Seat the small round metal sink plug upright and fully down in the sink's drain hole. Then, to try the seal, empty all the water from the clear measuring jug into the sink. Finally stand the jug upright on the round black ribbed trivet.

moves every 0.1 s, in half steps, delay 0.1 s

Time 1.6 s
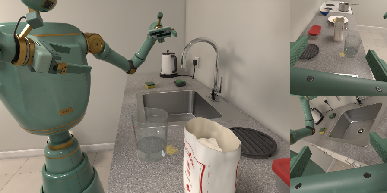C518 R449512384557526578566542438110e361543340 L519502478509518402401515493110e469546547

hold
R502502498 L503498506500498500500
R505508495498502498490 L510498514502494502494
R512518489496506497500 L522498529505488507500
R521528483495510495491 L534498545509482509494
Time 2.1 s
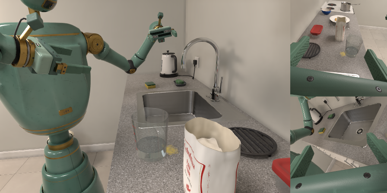C518 R450513383558526577565541436100e360543340 L521502480512519403401514491104e469546548

R527538478493512493500 L544498561511478512500
R532546472493512493490 L555498570512472514493
R537550469493514493500 L560498577514468516500
R537550469491516493490 L560498579514468516494
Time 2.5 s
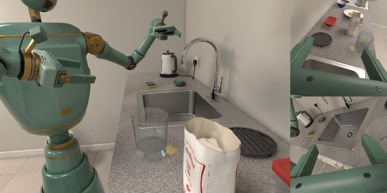C518 R458523377567526569561535428081e359547342 L533501496529530409404505471091e469538554

R535550468491516491500 L559498581514468516500
R535550468491516491490 L561498581514468516494
R537550469491514493500 L561498581516468516500
R537550469491514493491 L559500581516468516495
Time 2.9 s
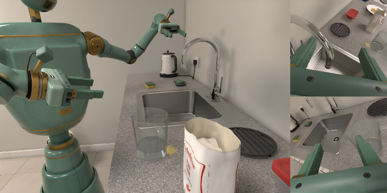C518 R465534370576526560554526420061e359551345 L545501513543543420413497451079e470528557

R535548468491516493500 L557512570514468514500
R535548468491516493492 L555528558514470514495
R534546470493514491500 L553548540512470514500
R538546475493514493495 L552570521512472514496
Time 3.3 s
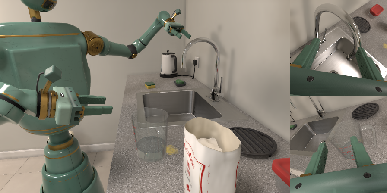C518 R472543365582525551548519414044e359554347 L555505524552554433424493436069e471522558

R539546479493514493500 L550588507512474512500
R540540485493512495496 L546596500511474512496
R540538489495510495500e527518526 L545598496511474512500
R540538489495510495496 L545598496511476512496
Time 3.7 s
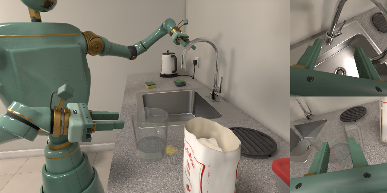C518 R480553361587524543541513410035e363558352 L566523526557564448438492422061e472524558

R542538490495510495500 L545598496511476512500
R542538492495510495497 L545600496511476512496
R537534493497508495500 L545600496511476512500e523498481
R533532492497508495500 L545598496511476512496
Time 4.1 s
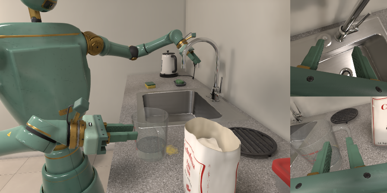C518 R489561359590522536536508407028e369560357 L575544525558573464453494412053e474524556

R525522493497506495500 L543596496511476512500
R517516496498504498500 L540594500509476511500e537492467
R508508497498504500500 L536584503509476509497e539516455
L534576501509480509500
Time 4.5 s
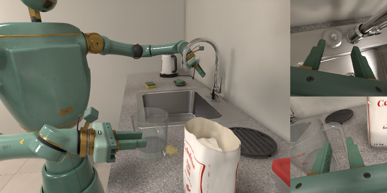C518 R494566357592521532532505405028e374561361 L585566524556581481471497404046e483523547

L529562496507484507500
L521544495505488505500
L513526496
L505510497502498500500
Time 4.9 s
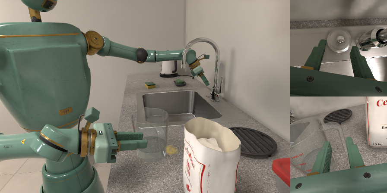C518 R494566357593521532531505405028e374561361 L590576524553584488480499402046e488528538

hold
hold
L500498500
hold
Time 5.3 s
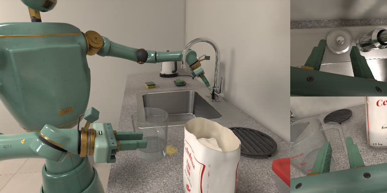C518 R494566357593521532531505405028e374561361 L590577523553584489480500402046e489529538

Re496488483
R500498502e489474462
Re486464452
Re490460454
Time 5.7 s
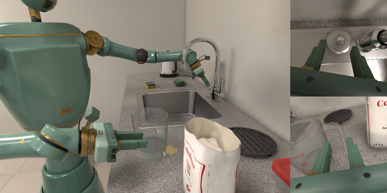C518 R495566358593521532531505405028e373559357 L590577523553584489480500402046e489528537

Re494458459
Re497458461
Re499460465
R498500500502498500500e502462472
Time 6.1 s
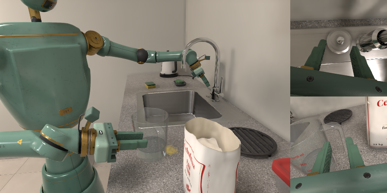C518 R495566357593521531531505405028e371550348 L590577523553584489480500402046e489528537

Re503464476
R500498500500500500500e502470482
Re501484490
hold
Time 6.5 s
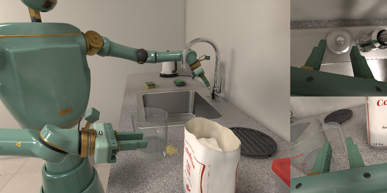C518 R495565357592521532532505405028e372543343 L590577523553584489480500402046e489529538

hold
R506502501 L502504498500500500497
R516508500 L506512497500500500495
R530514502 L513524494
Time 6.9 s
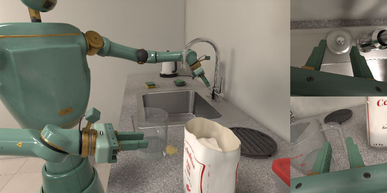C518 R495566357592521532532505405028e372543343 L591577523553584489480500402041e489529537

R542516506 L515534492500500500497
R547516509 L517538490
R547514513 L519538491500498498497
R542510514 L517532494
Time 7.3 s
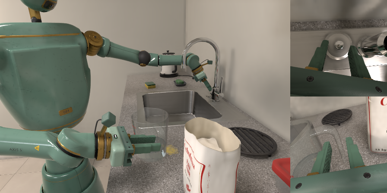C518 R504569359592521532532505405028e381545349 L594585521553584488479499402035e492531530

R537508513 L515524496
R525504510 L510516497
R514502504 L504510499
R504500501 L502502500
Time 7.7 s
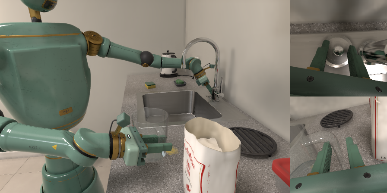C518 R511571361592521532532505405028e390545356 L597590520554584488480499402035e496531521

hold
hold
R500500500500500500472 L498498502502500500465
hold
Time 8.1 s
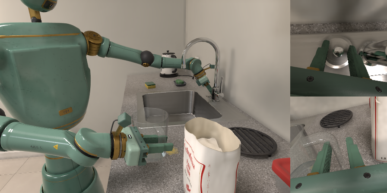C518 R512571361592521532532505405028e391545356 L597590520554584489480500402033e496531519

L498500502500500500500
L500500500
hold
hold
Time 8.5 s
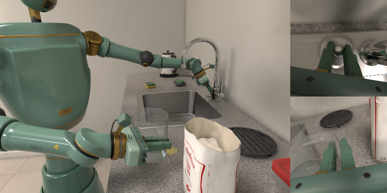C518 R512571361592521532532505405010e391545356 L597590520554584489480500402019e496531520

R498494502 L496492501
R498492502502502500500 L492484503
R497486504502504500500 L483472508500502500500
R495480507502508500500 L474462513498504500500
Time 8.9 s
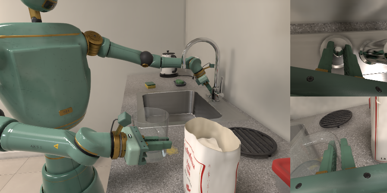C518 R512571361593521531531504405010e390545356 L596588520554584489480500402019e495531522

R490480513502516500500 L458460514498508500500
R487480518504520501500 L445466517500512500500
R485484524504522501500 L437478516500516502500
R485490524504522501500e509426465 L434490511498520502500
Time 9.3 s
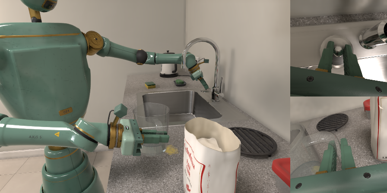C518 R510567364596520519519504402010e387541350 L587581524554583487474501403019e487530539

R483496520504526501500e515438480 L432498507498522502500e453478562
R483496522502530502500 L429504504498522502500e448498553
R480498526502532502500 L427512500500522502500e446516543
R482498530502534502500 L431528488500520502500e449526531
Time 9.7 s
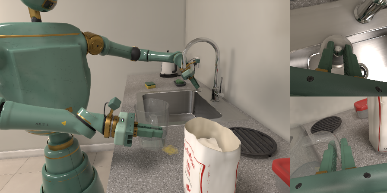C518 R507566369598521500499504400010e389528345 L573581526550584478460500408019e477526553

R481496534502534500500 L439546473500518500500
R483496538502534500500 L447564460498516500500
R482498540502534500500 L451574449498516500500
R482500542502534498500 L451578445500514500500
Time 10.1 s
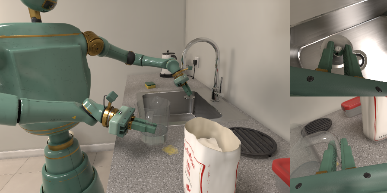C518 R502567377594522473471503404010e394533351 L560594518547584471448500415019e467534557

R482500542502532498500 L453576445500514500500
R485502538502530498500 L453574447498514500500
R487502533502526498500 L453576445498514500500
R490504525502520498500 L456576450500512500500
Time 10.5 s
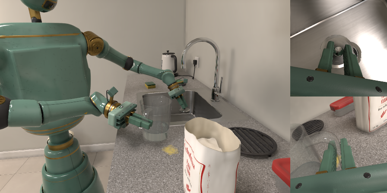C518 R499568384587522455453502412010e397541359 L552609508544584467440500420019e465541555

R494506517503514496500 L462572456500510500500
R497508510 L470566468500508500500
R497506506502502498500 L481554479500506500500e490538472
R498502502502502498500 L489536490
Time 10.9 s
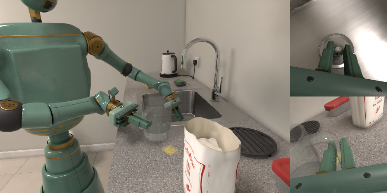C518 R498570387583521448446503416010e399547367 L545624499542584465435500424019e462550550

R498500502 L494522497
hold
R500498502502500498500
L500498500
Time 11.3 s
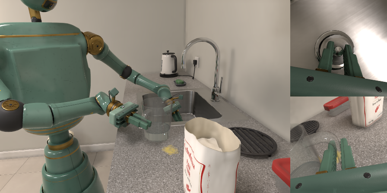C518 R498570387582521447445503416010e399547368 L544628498541584464434500425019e461554547

hold
R498498500
hold
hold
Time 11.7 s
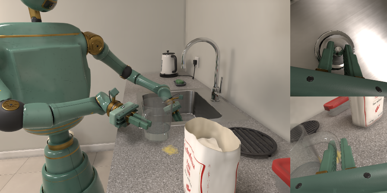C518 R498570387582521447445503416010e399547368 L544628498541584464434500425019e461554547

R496498499502500498500 L498496502
hold
hold
hold
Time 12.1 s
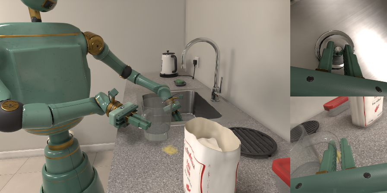C518 R497571387582521447445503416010e399548368 L544628498541584464434500425019e461553547

L500500500
L502502500
L502506500
L502508500
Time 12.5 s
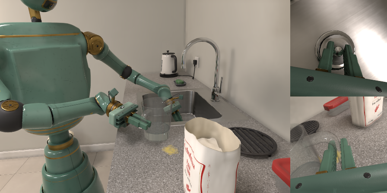C518 R497571387582521447445503416010e399548368 L545628498541584464434500425019e461554547

R498500500 L500510500
L500510500
R498500500502500498500 L500510500
L500510500
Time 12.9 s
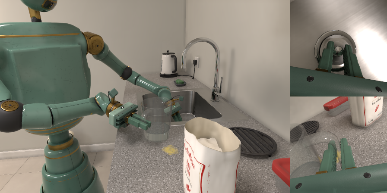C518 R497571387582521447445504416010e399548368 L545631498541584464434500425019e461555545

L500510500
L500510500
L500510500
L500510500
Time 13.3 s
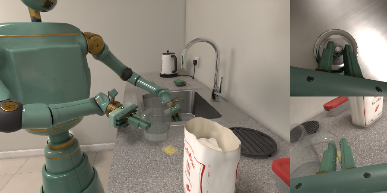C518 R497571387582521447445504416010e399548368 L545633498541584464434500425019e462556544

L500512502
L500500500
hold
hold
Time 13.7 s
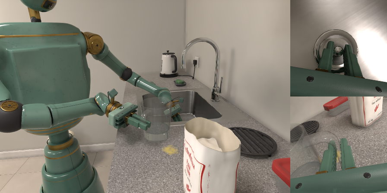C518 R497571387582521447445504416010e399548368 L545633498541584464434500425019e462556544

hold
hold
hold
L498498502
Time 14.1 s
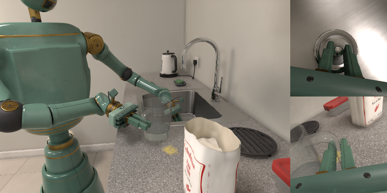C518 R497571387582521447445504416010e399548368 L545633498541584464434500425019e462556544

R500502500500500500517 L498496502500500500525
hold
L500498500
R498500500
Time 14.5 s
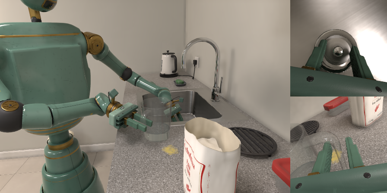C518 R497571387582521447445504416027e399548368 L545633498541584464434500425044e461556544

L500498500
R491498505 L498492500
R483494510 L498484502
R471490518 L496474501
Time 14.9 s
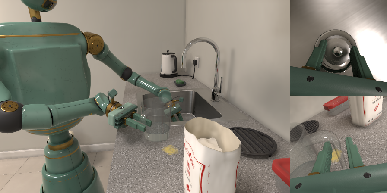C518 R496571387582521447445504416027e398548368 L545632498541584464434500425044e461556544

R462488523 L496468501
R456488526 L498470502
R458488526 L498478502
R467490522
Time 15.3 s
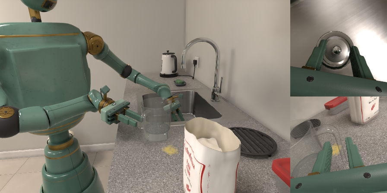C518 R487568393582521447446504416027e394553368 L544626499541584464434500425044e461552548

R478494513 L500496500
R489498507
hold
hold
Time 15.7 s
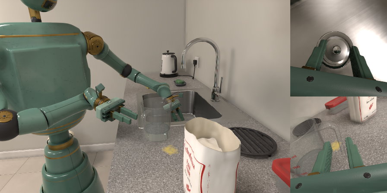C518 R484568395582521447445504416027e392554368 L544625499541584464434500425044e461552548

hold
hold
hold
Le515478508
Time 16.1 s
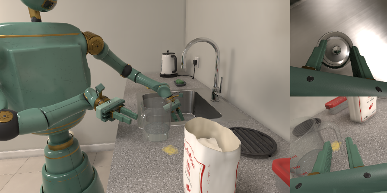C518 R484568395582521447445504416027e393554368 L544625499541584464434500425044e461552548

L498500500e530458514
Le538448515
L496500499498500502500e539448511
Le540448505
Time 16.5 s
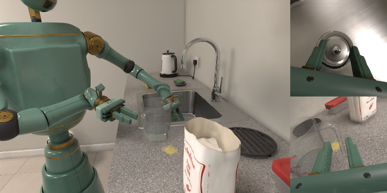C518 R484568395582521447445504416027e393554368 L544625499542584464434501425044e466545551

L498500502e538452499
Le535456497
L498498502e531462494
L498498502e523470495
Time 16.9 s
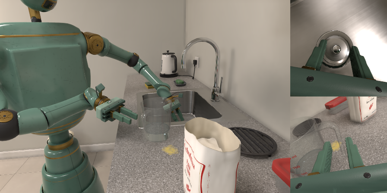C518 R484568395582521447445504416027e393554368 L544625498542583464434500425044e475533551

hold
hold
hold
R493496493 L493490491498502502500
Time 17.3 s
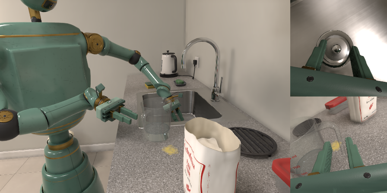C518 R484568395582521447445504416027e393554368 L544625499541583463434500425044e477531550

R486494482500498500500 L487480480494502501496
R476490466500496502500 L477464462486504502500
R468484455499492504500e468476441 L467452447479506503496
R460480442501492504500e456466427 L461438434473510504500
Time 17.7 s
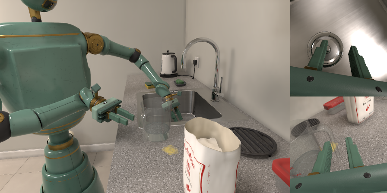C518 R481566390583522449447503415027e390554364 L541620493539581457432494427036e477528551

R455480433501492504500 L454432425469510504496
R451480431501490506500 L452426421469510504500
R451478431499490506500 L449426418469510504497
R451478431499492504500 L447426418467510504500e479504517
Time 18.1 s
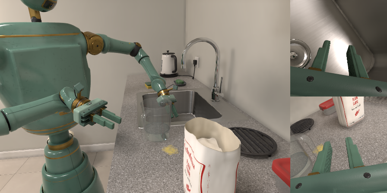C518 R471562376586525455453502412027e378546348 L532606478534571438428477435029e479519553

R451478431501492504500 L446430420467510502500e475514519
R451478433501490506500 L444438424472504496500e495496505
R453480433501490506500 L440444425475496490500e516480490
R458482438499492504500 L437456433478486483500
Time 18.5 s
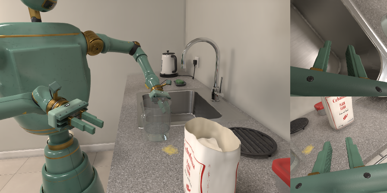C518 R460557360588529462460501408027e358531334 L519591460533554423425465444029e478516554

R463484448499494504500 L434466438483480479497
R473488464500494502500 L427474442485476478500
R481490475502496502500 L423472441485474476500
L424470437485474476500
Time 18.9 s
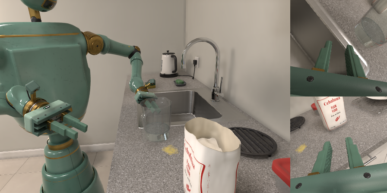C518 R454555352589530465464500407027e348524331 L506585448550540423429469437026e476524554

R497498495500500500500 L426470437485476476500
R500500500 L426470437483476475500
L426468439483474473500
L428468438485474476500
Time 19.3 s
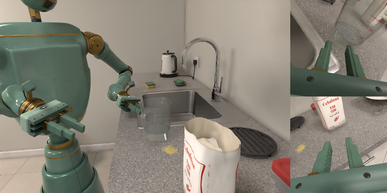C518 R454555351589531466464500407027e345523330 L488578433571518432437474427026e455561543

L434468436489476476500
L451472431499482482500
R500500500 L470474425510488487500
L491478416523492495500
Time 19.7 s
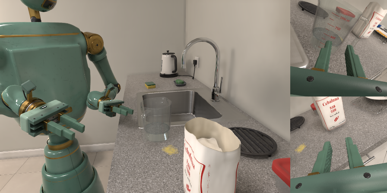C518 R453555351589531466464500407027e346523330 L477572419582507443445482418026e439577522

L506480412530496500500
L513482417532498502500e500518385
L516484428530498504500
L513488447524500503500
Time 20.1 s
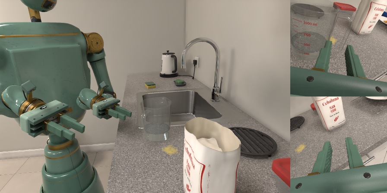C518 R454555351589531466464500407027e346523330 L480568401584520450449500414026e438582498

L507492467516500502500
L502496484
hold
hold
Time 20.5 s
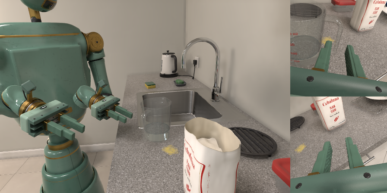C518 R454555351589531466464500407027e345523330 L480567397584524451449506414026e437581491

hold
L500500502
hold
L502502502
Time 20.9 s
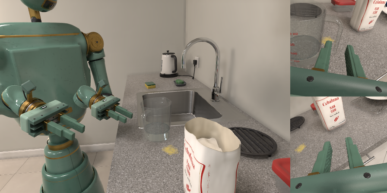C518 R454555351589531466464500407027e345523330 L481567397584524451449505414026e437581491

R502500500
hold
hold
hold
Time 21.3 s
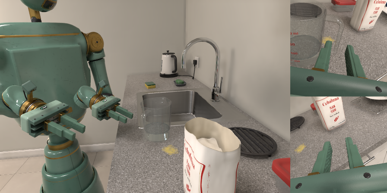C518 R454555351589531466464500407027e346523330 L481567397584524451449505414026e437581492

L505500497
R500498502 L513500492
L522502485
L531504480
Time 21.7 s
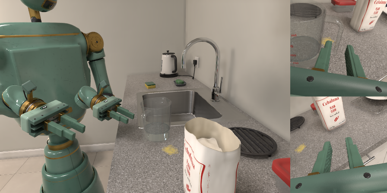C518 R454555351589531466464500407027e346523330 L483568396584524451449505414026e438581491

L538506477
L540506475
L540508475
L538510477
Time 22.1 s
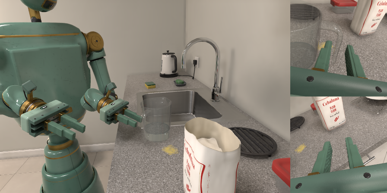C518 R454555351589531466464500407027e346523330 L492569390584524451449505414026e444579486

L531510482
L526508485
L517504490
L511502495
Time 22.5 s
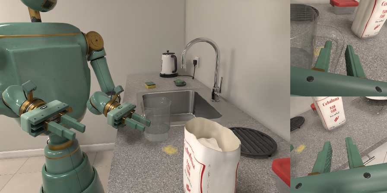C518 R454555351589531466464500407027e346523330 L497571387584524451449505414026e447578484

hold
hold
L498498500500500500474
hold
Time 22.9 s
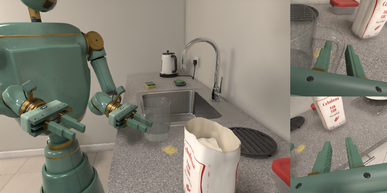C518 R454555351589531466464500407027e346523330 L498571386584524451449505414026e448578483

hold
hold
hold
hold
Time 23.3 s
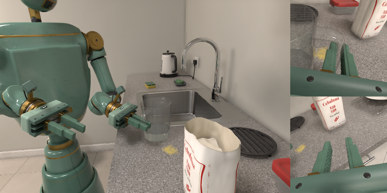C518 R454555351589531466464500407027e346523330 L498571386584524451449505414010e448578483

hold
hold
L498498500
hold
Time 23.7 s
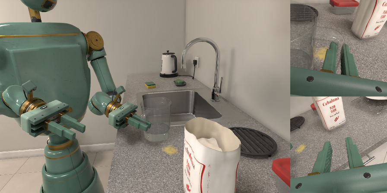C518 R454555351589531466464500407027e346523330 L498571386584524451449505414010e448578483

hold
hold
L500490500
L500480500
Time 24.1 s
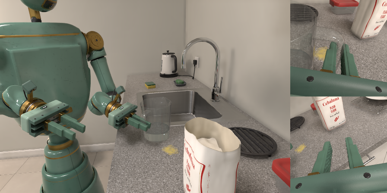C518 R454555351589531466464500407027e346523330 L498571386584524451449504414010e448578483

L500464500
L500452502
L505442507500496498500
L512444512496490499500
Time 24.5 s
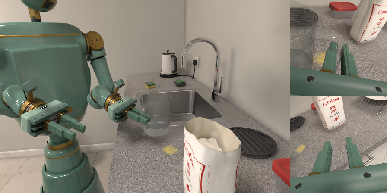C518 R454555351589531466464500407027e346523330 L498564386584525451449504414010e448577481

L526454520490484501500
L537464527484478500500
L544472534482472501500
L547476539480470501500
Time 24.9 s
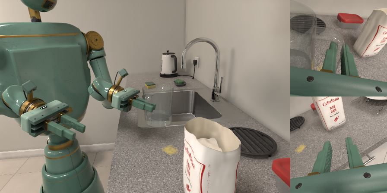C518 R454555351589531466464500407027e346523330 L504555391589521460461494408010e447577477

L551478543480468501500
L554478550480468501500
L559478557479468503500
L564478565479468503500
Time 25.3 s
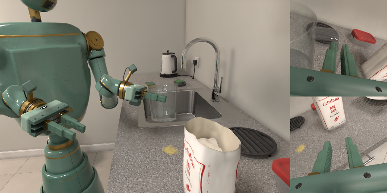C518 R454555351589531466464500407027e346523330 L517550402596519480485476404010e445576473

L567478572479468503500
L567480574479468503500
L563482569482470501500
L554484562484474502500
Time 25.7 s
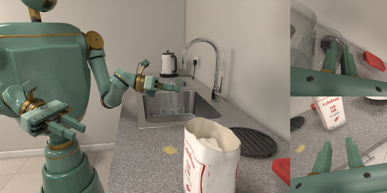C518 R454555351589531466464500407027e346523330 L530547415598520497505462408010e447575472

L538486546490482503500
L522490527494488501500
L508494513
hold
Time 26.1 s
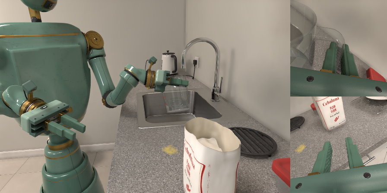C518 R454555351589531466464500407027e346523330 L537545423598521507516454413010e449574470

hold
hold
L499496506498500500500
L500494512494500499500
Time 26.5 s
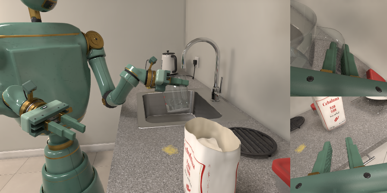C518 R454555351589531466464500407027e346523330 L537545423598521507516454413010e449574470

L501494522486498498500e500506518
L500492532478496495500
L498490542473496492500
L500488546469496492500
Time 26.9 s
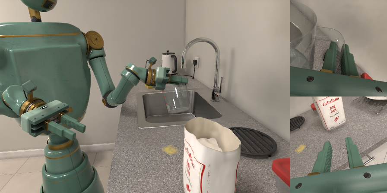C518 R454555351589531466464500407027e346523330 L538544429598519505516442420010e449575473

L500490546467494493500
L500492542469494494500
L499496538471496492500
L499496534473496492500
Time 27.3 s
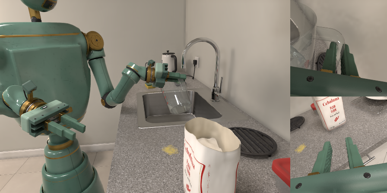C518 R454555351589531466464500407027e346523330 L538543438599515504514423437010e445578479

L498498532473496492500
L498500532473496494500
L498502532473496494500
L498502530475496492500
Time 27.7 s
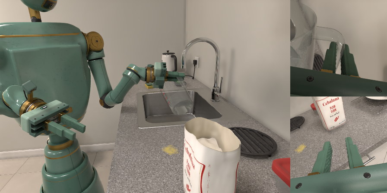C518 R454555351589531466464500407027e346523330 L538544445599511504511410457010e441580485

L496504530477496493500
L494506527478496495500
L494508527480498495500
L496506530481498493500
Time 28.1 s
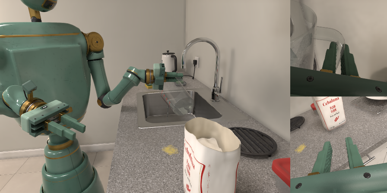C518 R454555351589531466464500407027e346523330 L537545451600507504508405471010e437581488

L496506530481496493500
L494508529480496495500
L494508527478498495500
L494506529479498493500
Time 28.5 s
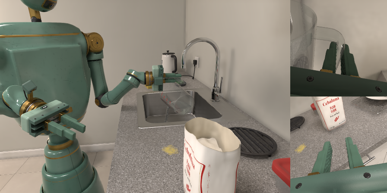C518 R454555351589531466464500407027e346523330 L536547457600503505504401486010e433582492

L494502531479496493500
L491498533477496493500
L491496537475496492500
L491494539475496492500
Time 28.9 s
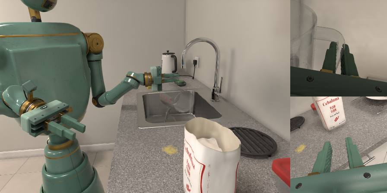C518 R454555351589531466464500407027e346523330 L535548463600499507499400503010e428582495

L491492535477498493500
L494494529481498493500
L495496522487498494500
L496496514490498497500
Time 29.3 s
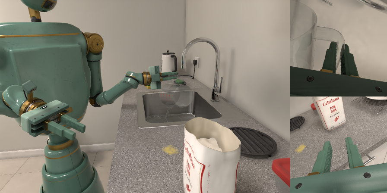C518 R454555351589531466464500407027e346523330 L534547470599495509493402518010e423582498

hold
L500498502
L500500502
hold
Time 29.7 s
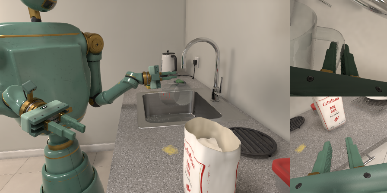C518 R454555351589531466464500407027e346523330 L533546471599494510493403521010e422582497

hold
hold
hold
hold
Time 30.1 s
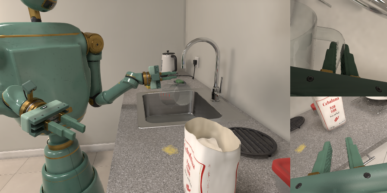C518 R454555351589531466464500407027e346523330 L533546471599495510493402521010e422582498

hold
hold
hold
hold
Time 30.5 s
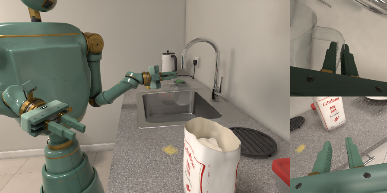C518 R454555351589531466464500407027e346523330 L533546471599495510493402521010e422582498

hold
hold
hold
hold
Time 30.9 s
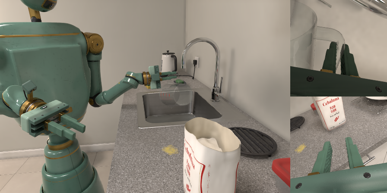C518 R454555351589531466464500407027e346523330 L533546471599495510493402521010e422582498

hold
hold
hold
hold
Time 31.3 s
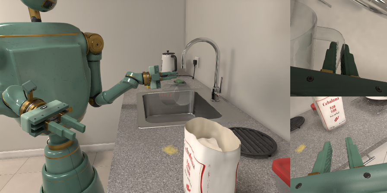C518 R454555351589531466464500407027e346523330 L533546471599495510493402521010e422582498

hold
L501496492502500500500
L502492482508502501500
L507488467518502504500
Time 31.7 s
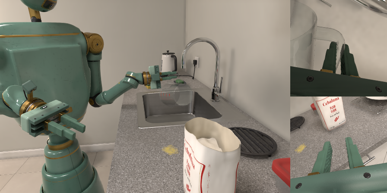C518 R454555351589531466464500407027e346523330 L534546470599495509493402518010e423582497

L511484453525504508500e543500484
L512482439531504510500e552498473
L513480433535504511500
L514478431537504511500
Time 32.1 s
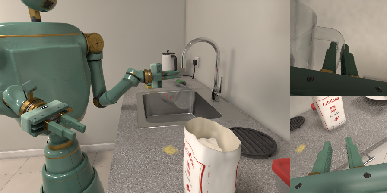C518 R454555351589531466464500407027e346523330 L536542458600500507500400496010e433582491

L514478431537504511500
L514480431535504511500
L516482431535506509500
L517486434535510507500
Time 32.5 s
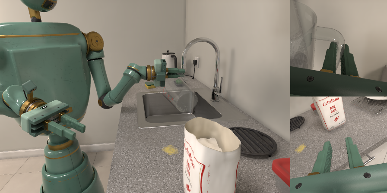C518 R454555351589531466464500407027e346523330 L540538443600507505508405469010e442579480

L521492434534514503500
L523502437533518498500
L525510439531520496500
L526512441531522494500
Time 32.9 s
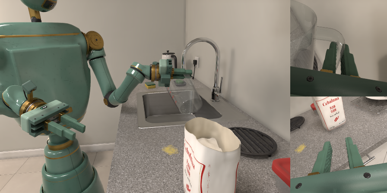C518 R454555351589531466464500407027e346523330 L544538431600507497504414449010e449576478

L527514439531524492500
L527516439529526492500
L526518441529526494500
L526518441531526494500
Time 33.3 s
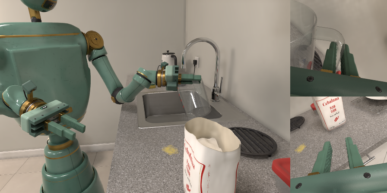C518 R454555351589531466464500407027e346523330 L550541418598504482490428432010e459573482

L527516439531526492500
L527518439531526492500
L527518439531524494500
L527518439531524494500
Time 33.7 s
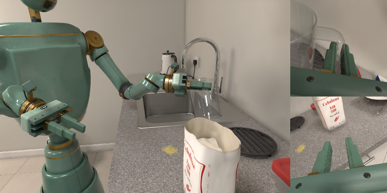C518 R454555351589531466464500407027e346523330 L556545405594504466474446420010e469568484

L525518439531526494500
L527520439531526494500
L527520439531526494500
L525520439531524494500
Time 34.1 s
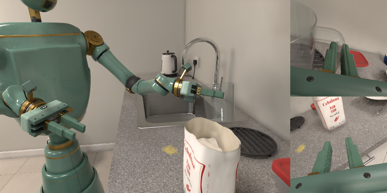C518 R454555351589531466464500407027e346523330 L562549392587509452457466416010e479559482

L524520441531524492500
L524520441531524494500
L526520441531524494500
L524522447527522494500
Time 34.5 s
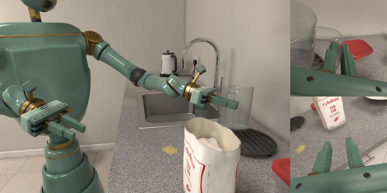C518 R454555351589531466464500407027e346523330 L568554377578518440440491420010e488545473

L518526456523518495500
L510528471516514498500
L506528483510508499500
L501524492506504499500
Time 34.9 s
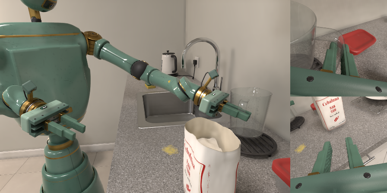C518 R454555351589531466464500407027e346523330 L572559371572523435433501426010e490538466

L498516498
hold
L498502500
hold
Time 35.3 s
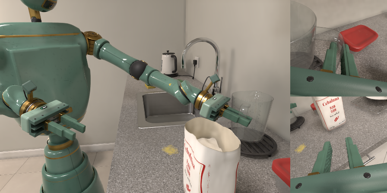C518 R454555351589531466464500407027e346523330 L572562370572524435432503427010e488537463

hold
hold
L500500500
L500502498
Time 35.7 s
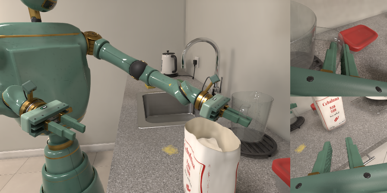C518 R454555351589531466464500407027e346523330 L572562370572524435432503427010e488537462

L503504496
L501504496
L500506498
L500508500
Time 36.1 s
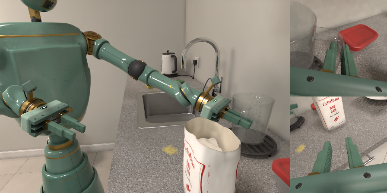C518 R454555351589531466464500407027e346523330 L572564369572524434432503427010e487536460

L500508500
L498508500
L498508500
L500508502
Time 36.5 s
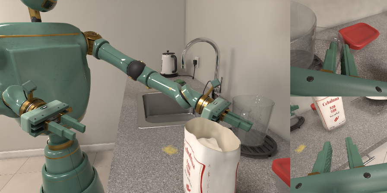C518 R454555351589531466464500407027e346523330 L572566369572524434432503427010e486536458

L502510502
L502512502
L500498502500500500500
hold
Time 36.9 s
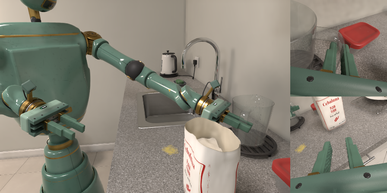C518 R454555351589531466464500407027e346523330 L572566369572524435432504427010e485536457

hold
hold
hold
hold
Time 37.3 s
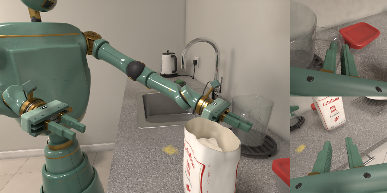C518 R454555351589531466464500407027e346523330 L572566369572524434432504427010e486537458

L500500500500500502517
hold
hold
hold
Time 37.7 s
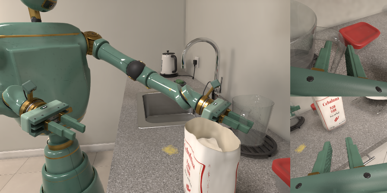C518 R454555351589531466464500407027e346523330 L572566369572525435432503427027e486536458

L497496504
L490494511
L479494521
L466492530
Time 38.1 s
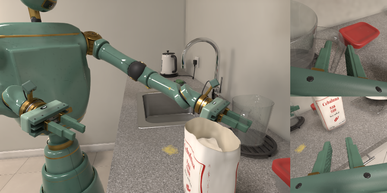C518 R454555351589531466464500407027e346523330 L570565371572525435432503427027e488539464

L456482538
L450472544
L447462545
L447454545
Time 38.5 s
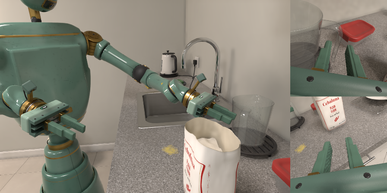C518 R454555351589531466464500407027e346523330 L560560380572524435432503427027e491546482

L456454540
L468462530
L484476516
L493490505
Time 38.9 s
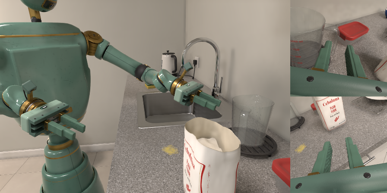C518 R454555351589531466464500407027e346523330 L553553386572524435432503427027e492546490

hold
hold
L500498502
hold
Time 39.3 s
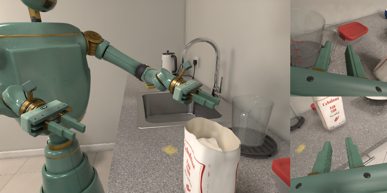C518 R454555351589531466464500407027e346523330 L553553386572524435432503427027e492546491

hold
hold
hold
hold
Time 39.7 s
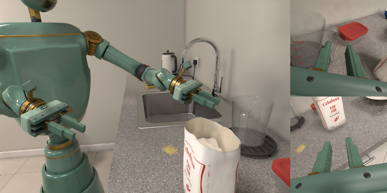C518 R454555351589531466464500407027e346523330 L553552386572524435432503427027e492546492

hold
hold
hold
hold
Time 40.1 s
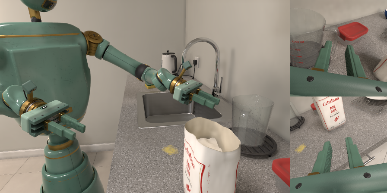C518 R454555351589531466464500407027e346523330 L553552386572524435432503427027e492546492

hold
hold
hold
hold
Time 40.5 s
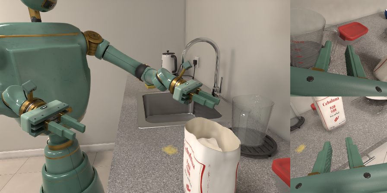C518 R454555351589531466464500407027e346523330 L553552386572524435432503427027e492546492

done
